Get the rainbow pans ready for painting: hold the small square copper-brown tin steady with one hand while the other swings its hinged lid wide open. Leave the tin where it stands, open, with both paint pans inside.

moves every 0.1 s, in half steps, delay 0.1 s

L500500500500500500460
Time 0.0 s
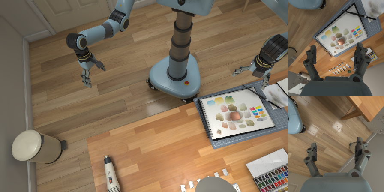C566 R418701369508597476448484416104e449681445 L601689350500600499590499455104e658660399

L500504500497498501500
L499512497495494502500
L498528492487484502500
L497546485477474503500
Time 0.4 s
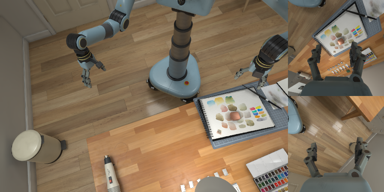C566 R418701369508597476448484416104e449681445 L601692349500600495592498461069e660658401

L496560479470466504500
L493570476465460506500
L492578473462458506500
L494578474460458505500
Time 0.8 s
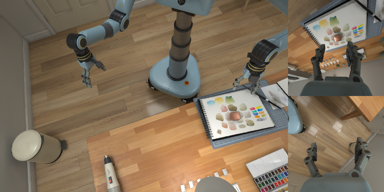C566 R418701369508597476448484416104e449681445 L600707344501596472599495487064e663662408

L496572475462458506500
L497564477465462506500
L498550483473472503500
L499532490483480502500
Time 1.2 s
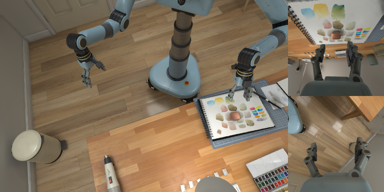C566 R418701369508597476448484416104e449681445 L599720339508587451599499514064e653683420

L500518496490488501500
L498508499496496500500
hold
hold
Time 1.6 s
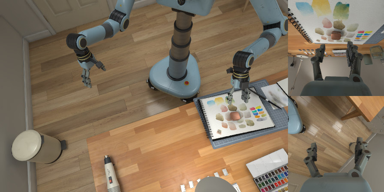C566 R418701369508597476448484416104e449681445 L599723338510585448598500519064e650688423

L500500500500500500496
L502506497
L504518489500502500500
L506536476500506500500
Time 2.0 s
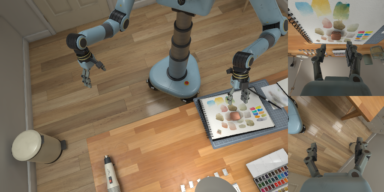C566 R418701369508597476448484416104e449681445 L599725337510585448598500518060e649689424

L509552468500508500500
L507554467500508500500
L505548471
L505538475
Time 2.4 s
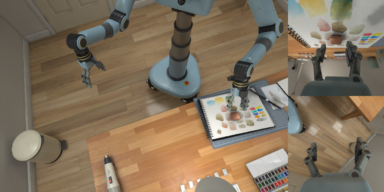C566 R418701369508597476448484416104e449681445 L601735330507585448599500514060e644693424

L505532480497502501500
L503524483
L501518489500500500500
L501512494
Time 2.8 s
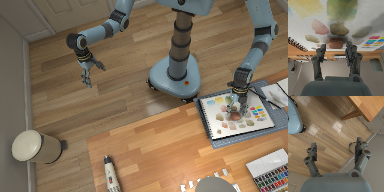C566 R418701369508597476448484416104e449681445 L601741326507585447599500513060e641696424

L502506497
L501502498
hold
hold
hold
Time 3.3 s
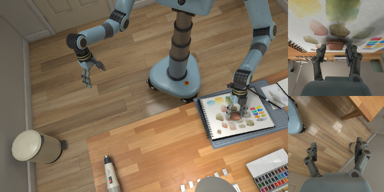C566 R418701369508597476448484416104e449681445 L602742326507585447599500513060e640696424

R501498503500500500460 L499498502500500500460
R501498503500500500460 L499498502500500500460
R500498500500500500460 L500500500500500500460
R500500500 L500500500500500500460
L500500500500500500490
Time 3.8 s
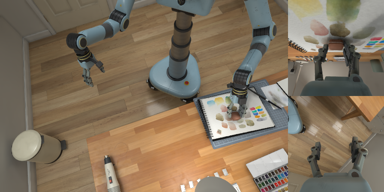C566 R418701369508597476448484416073e449681445 L601742326507585447599500513047e640696424

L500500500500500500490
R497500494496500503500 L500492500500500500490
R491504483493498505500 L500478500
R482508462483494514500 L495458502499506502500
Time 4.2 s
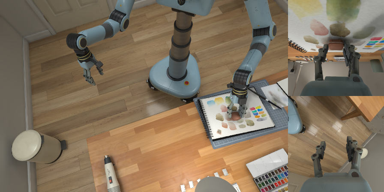C566 R417701368507596474448482417063e449681445 L601741326507585447599500513046e641695424

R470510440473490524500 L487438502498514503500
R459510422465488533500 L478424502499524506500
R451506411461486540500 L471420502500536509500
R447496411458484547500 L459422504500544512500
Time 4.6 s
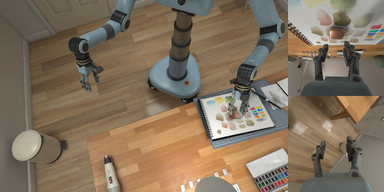C566 R410704354493590456460457419063e451681444 L598728326498584446600503500043e651685419

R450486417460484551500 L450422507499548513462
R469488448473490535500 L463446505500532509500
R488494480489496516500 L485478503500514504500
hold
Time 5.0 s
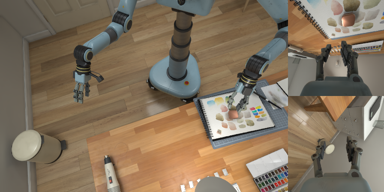C566 R402702340475574437482433428063e453682444 L590715327478583449596509475019e659673414

hold
R500500500500500500500 L505506503501498498540
R500500500 L510514506499494497540
L517528510500486496540
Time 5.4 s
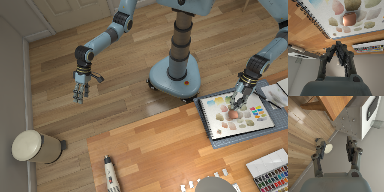C566 R402702340475573437483432429063e453682444 L591716328479583449596509475002e659673414

L524540514501482494540
L528552511500476491540
L529560509500474488528
L524560506500478491500
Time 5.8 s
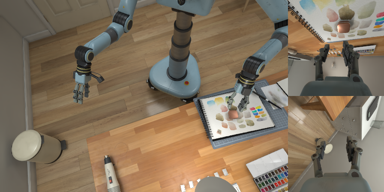C566 R402702340475573437483432429062e453682444 L596725330491584447599504489055e654683420

L517554503501484494500
L512548500500492496500
L508540498
L505532496
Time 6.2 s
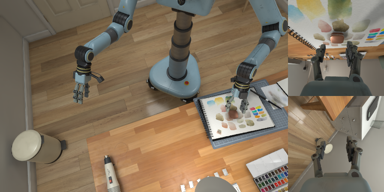C566 R402702340475573437483432429063e453682444 L599736330499585447600500498062e647691425

L503526495
L502518497
L499512497
L499508497
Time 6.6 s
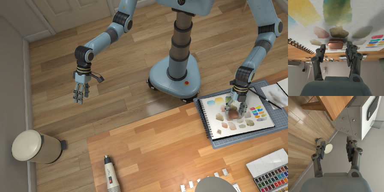C566 R402702340475573437483432429063e453682444 L600742329499585447600500498062e645693426

L500504500
hold
hold
hold
L500500500
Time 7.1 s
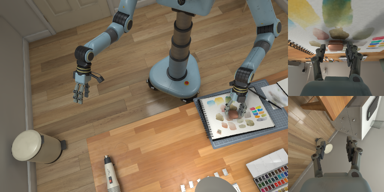C566 R402702340475573437483432429063e453682444 L600743329499585447600500498062e645693426

L500500500500500500460
L500500500500500500460
L500498500500500500460
L500498500500500500460
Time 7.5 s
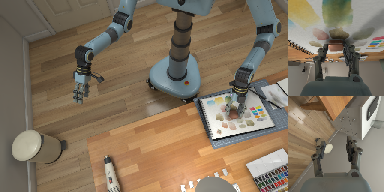C566 R402702340475573437483432429063e453682444 L600743328499585447600500498047e644693426

L500498500500500500490
L499500502500500500490
L499500502500500500490
hold
hold
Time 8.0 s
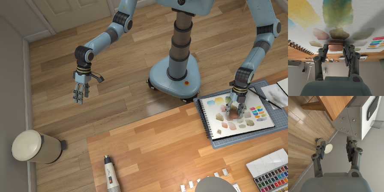C566 R402702340475573437483432429063e453682444 L600743329499585447600500498047e644694426

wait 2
R496496495498498503500 L500484500
R493494487494496510500 L500468500
R488488477487494520500 L493446501499508502500
R484486468482492529500 L483430502500518504500
R481476460480490537500 L473420503500530509500
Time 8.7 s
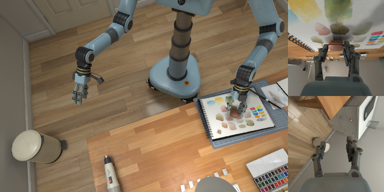C566 R400701336470566431492427433063e454683444 L599735329497584446600501495047e650687422

R481470455477490542500 L463418505500538512500
R487466458475490545500 L451418505500544512500
R491464463476490546500 L442416506499546513500
R497462469478490547500 L432418508499546513500
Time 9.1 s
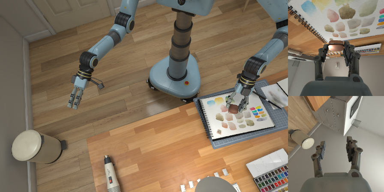C566 R396695328458543420520419445063e457684443 L590718329476583450594507468047e661670414

R502460471478490547500 L423420510499546513500
R511460476478490547500 L412420510499546513500
R516458479478490547500 L403420510499546513500
R522458485478492547500 L395424512499546513500
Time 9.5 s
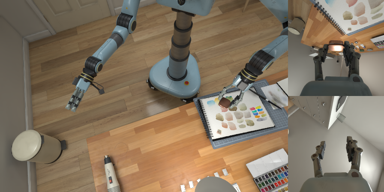C566 R397686322454515412551424460063e459685443 L574701332454580462578515439047e654674407

R526456490476494546500 L387426513498544512500
R533458493476494546500 L382428514498542512500
R539458496478494547500 L379432515498540512500
R547460501476496546500 L378436517499538511500
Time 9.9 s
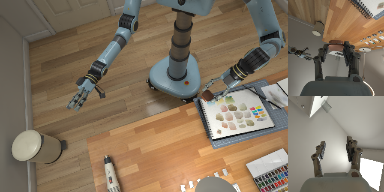C566 R403678320458486410576441474063e462686443 L550686335438575479553520417047e625689396

R553460507476496546500 L378440517499536511500
R557464513475496545500 L376442518500536509500
R562464516473494544500 L376446518500534509500
R568468522473496544500 L376448518500532509500
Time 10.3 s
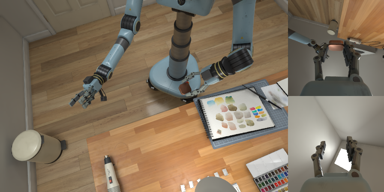C566 R414670321470458414593466484063e464687443 L524673338429571497527523406047e589689388

R571470528473496544500 L377450516499530511500
R576474536469496542500 L377450516499530511500
R581476540468496541500 L374454517500528509500
R584482547466498541500 L374456517498526508500
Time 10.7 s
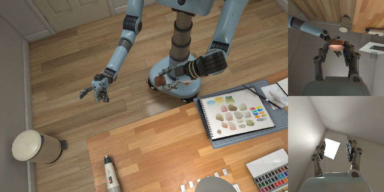C566 R430664327488435425599494490063e467688443 L497663342426566514502524403047e563678386

R584486554464498540500 L377458516498524508500
R583492560463498537500 L389462514498522508500
R581496564463496534500 L405470511499518506500
R575500563466496529500 L433480506500512504500
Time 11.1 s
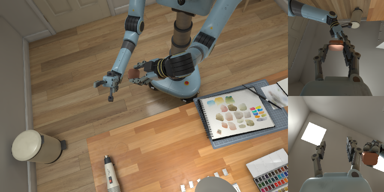C566 R447662339509418443598519489063e470689443 L472655345427563528482523404047e546663385

R563502556468496524500 L461488501500506504500
R544502541477498517500 L483494497
R527502526485498510500
R513500514493498505500
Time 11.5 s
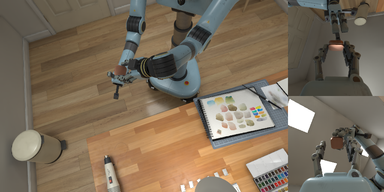C566 R459663349522411460594530485063e471689443 L464652346428561532477522405047e544658385

hold
L503500499
hold
hold
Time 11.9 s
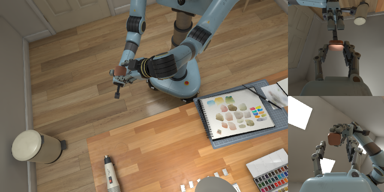C566 R459663350524411462594531486063e471688443 L464652346427561531478522405047e544659385

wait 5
R500494500500500500493
R501488498
R500482496500498500500
R501476494500496500500
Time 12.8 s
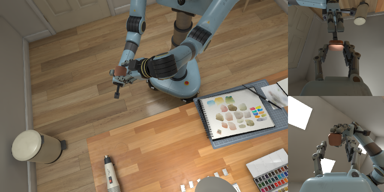C566 R459662349524411462594531486056e471688443 L464652346427561531478522405047e544659385

R501474494
R503480495
R504486497
hold
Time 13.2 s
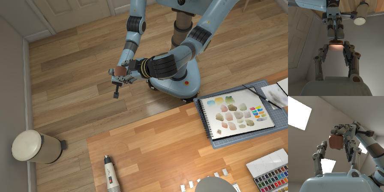C566 R460657348525411462594531487056e472688442 L464652346427561531478522405047e544659385

R501496498
R500498500
hold
hold
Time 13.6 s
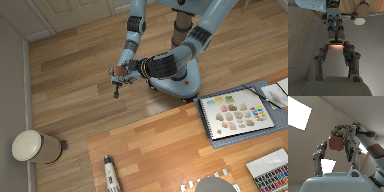C566 R460657348525411462594531487056e472688442 L464652346427561531478522405047e544659385

R502500501500500500460
R502500501500500500460
R502498501500500500460
R499498502500500500460
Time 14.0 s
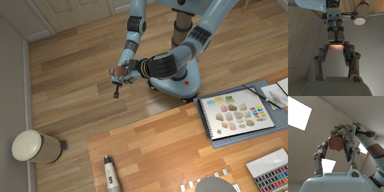C566 R460657348525411462594531487045e472688442 L464652346427561531478522405047e544659385

R499498502500500500490
R500498500500500500490
R500498500500500500490
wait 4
L502496501
L503492499
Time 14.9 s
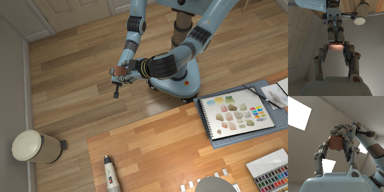C566 R460657348525411462594532487044e472688442 L464652346427561531478522405047e544659385

L504486497
L505482496
L503478495
L500476496
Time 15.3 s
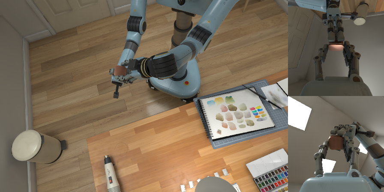C566 R460655347525411462594531487044e472688442 L465651345428562532478523405047e544657384

L500474496
L499478497499500502500
L500490500
hold
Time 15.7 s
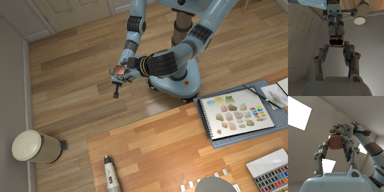C566 R460656347525411462594532487044e472688442 L464647344428562532478523405046e544654383

hold
hold
hold
L498494499500500500508
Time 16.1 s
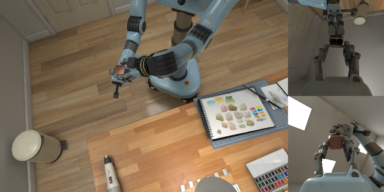C566 R460656347525411462594532487044e472688442 L464647344428561532478523405046e544654383

L496490500
L488482500
L481478501499500502500
L473480503
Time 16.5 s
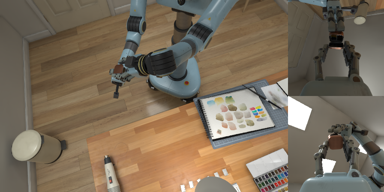C566 R460657348524411462594531487044e472688442 L462644344428561532477522405047e543650382

R502498501 L469486506
L468494508
L467500509
L471508511
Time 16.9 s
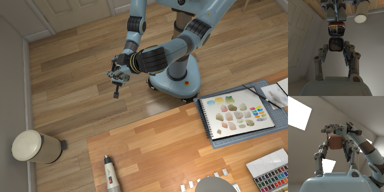C566 R460657348525411462594531487044e472688442 L455643345428561532477522405047e539646383

L475514511
L480518512
L485520510
L492514507
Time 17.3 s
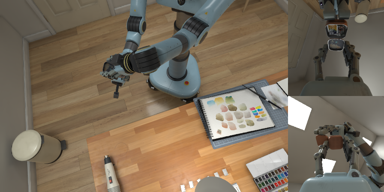C566 R460657348525411463594531487044e472688442 L451646347427561531478522405047e537646385

L497508505
hold
hold
hold
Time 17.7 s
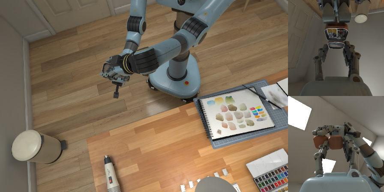C566 R460657348525411463594531487044e472688442 L450647348427561531478522405047e537647386

R500500500500500500514 L499500502500500500490
hold
hold
R502498501
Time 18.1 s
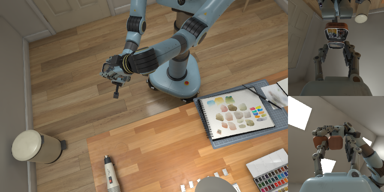C566 R460657348524411463594531487059e472688442 L450648348427561532478522405047e537647386

R501502503
R497510505
R491522511
R487536520
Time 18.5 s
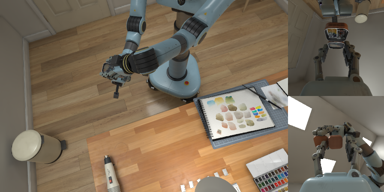C566 R459659349524411462594531487059e471688442 L450648348427561531478522405046e537647386

R479548525505502498500 L509500500
R473554528515506494500 L520504497501496498500
R470554529520510488500 L544512490501490498500
R465554531523512488500 L575518485502486497500
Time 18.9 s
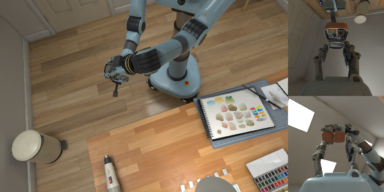C566 R453670354519413454595529486059e472695451 L454649347427562529481522404046e539652386

R462554531526512487500 L602528477501480494500
R459554532526512487500 L619534472501476494500
R458552534523512488500 L628538471502474492500
R460546530522512489500 L631540470502472492500
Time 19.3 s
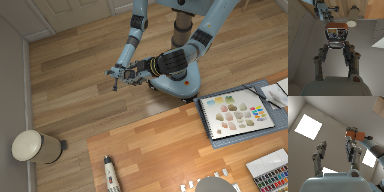C566 R445681361507422438596523483059e474705466 L478655341425564516499523403046e551669386

R468536524517510491500 L632544468502470492500
R480524516510506494500 L632546468502470492500
R491512509 L632546468501470489500
R496504503 L630548467501468489500
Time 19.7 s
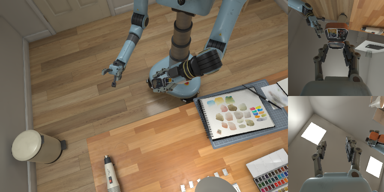C566 R440687364501428431596521480059e474707473 L506665334427569500522524405046e572682385

R499500502501500498500 L629550469503466490500
R500498500 L629552469503466490500
L629552469501464489500
L627556470500462491500
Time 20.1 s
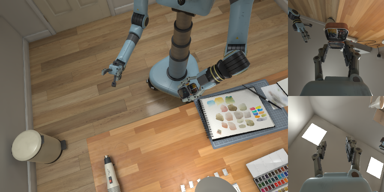C566 R440687364501428430596520480059e474707473 L533676328434573483547522415046e601688387

L624560471501460489500
L624562471501460489500
L621564472501458489500
L616566473501456489500
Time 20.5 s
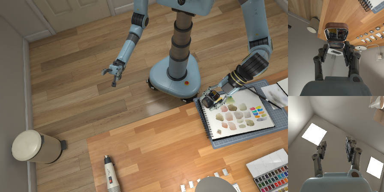C566 R440687364501428430596520480059e474707473 L559689321447578466571519433046e630686396

L609568476502456488500
L601568479502456488500
L594570479501456487500
L586570482501456487500
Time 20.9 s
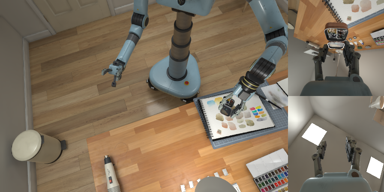C566 R440687364501428430596520480059e474707473 L580703316467582453590513459046e645681404

L578572484501456489500
L568572485501456489500
L559572489502456488500
L551574492502456488500
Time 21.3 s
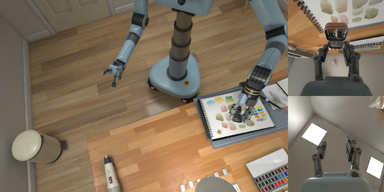C566 R440687364501428430596520480059e474707473 L595719313489584447599506489046e645685409

L542576494501460489500
L532578495500470491500
L523572497501482494500
L512560500
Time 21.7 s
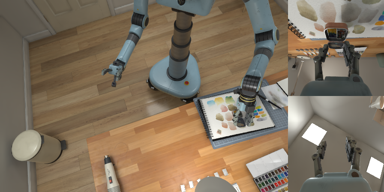C566 R440687364501428430596520480059e474707473 L603735311506585447599500512046e636694413

L504544500500498500500
L501530503
L499518502
L499510502
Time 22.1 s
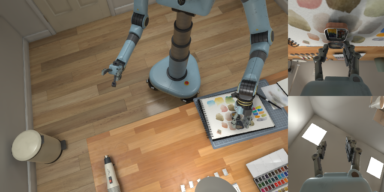C566 R440687364501428430596520480059e474707473 L604742311507585447599500512046e634696414

L500504500
hold
hold
L500502500500500500517
hold
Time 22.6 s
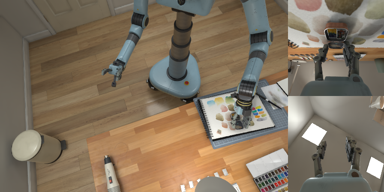C566 R440687364501428430596520480059e474707473 L604743311506585447599500512047e634696414

hold
hold
L501494503
L500484504
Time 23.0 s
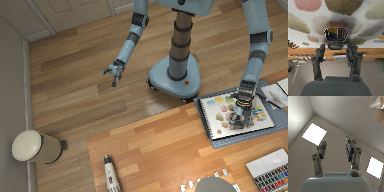C566 R440687364501428430596520480059e474707473 L604743311506585447599500512064e634696415

L498466512
L497448521
L497434535
L494426547
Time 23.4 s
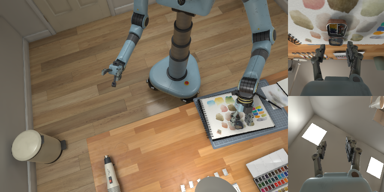C566 R440687364501428430596520480059e474707473 L603735315507585447599500513064e640692415

L491422557
L490424563
L492432564
L492442560
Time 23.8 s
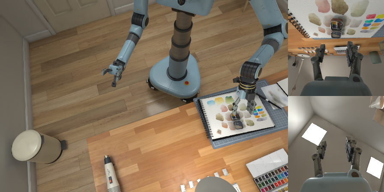C566 R440687364501428431596520480059e474707473 L602719327507584447599500513064e653682416

L493456549
L495472534
L499484518
L501494507
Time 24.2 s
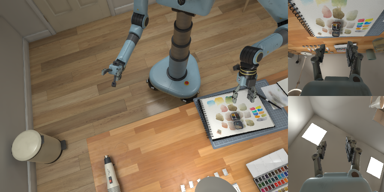C566 R440687364501428431596520480059e474707473 L600711336507584447599500513064e660672415

hold
hold
hold
hold
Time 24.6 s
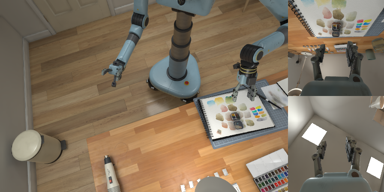C566 R440687364501428430596520480059e474707473 L601710336507585447599500513064e660672414

hold
hold
hold
hold
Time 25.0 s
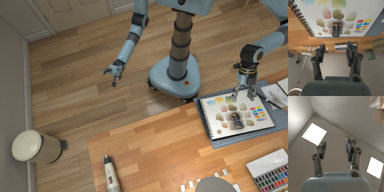C566 R440687364501428430596520480059e474707473 L601710336507585447599500513064e660672414

hold
hold
hold
hold
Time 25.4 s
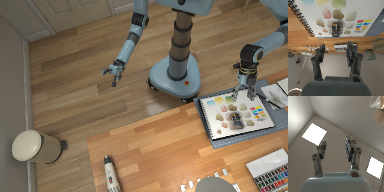C566 R440687364501428430596520480059e474707473 L601710336507585447599500513064e660672414

done
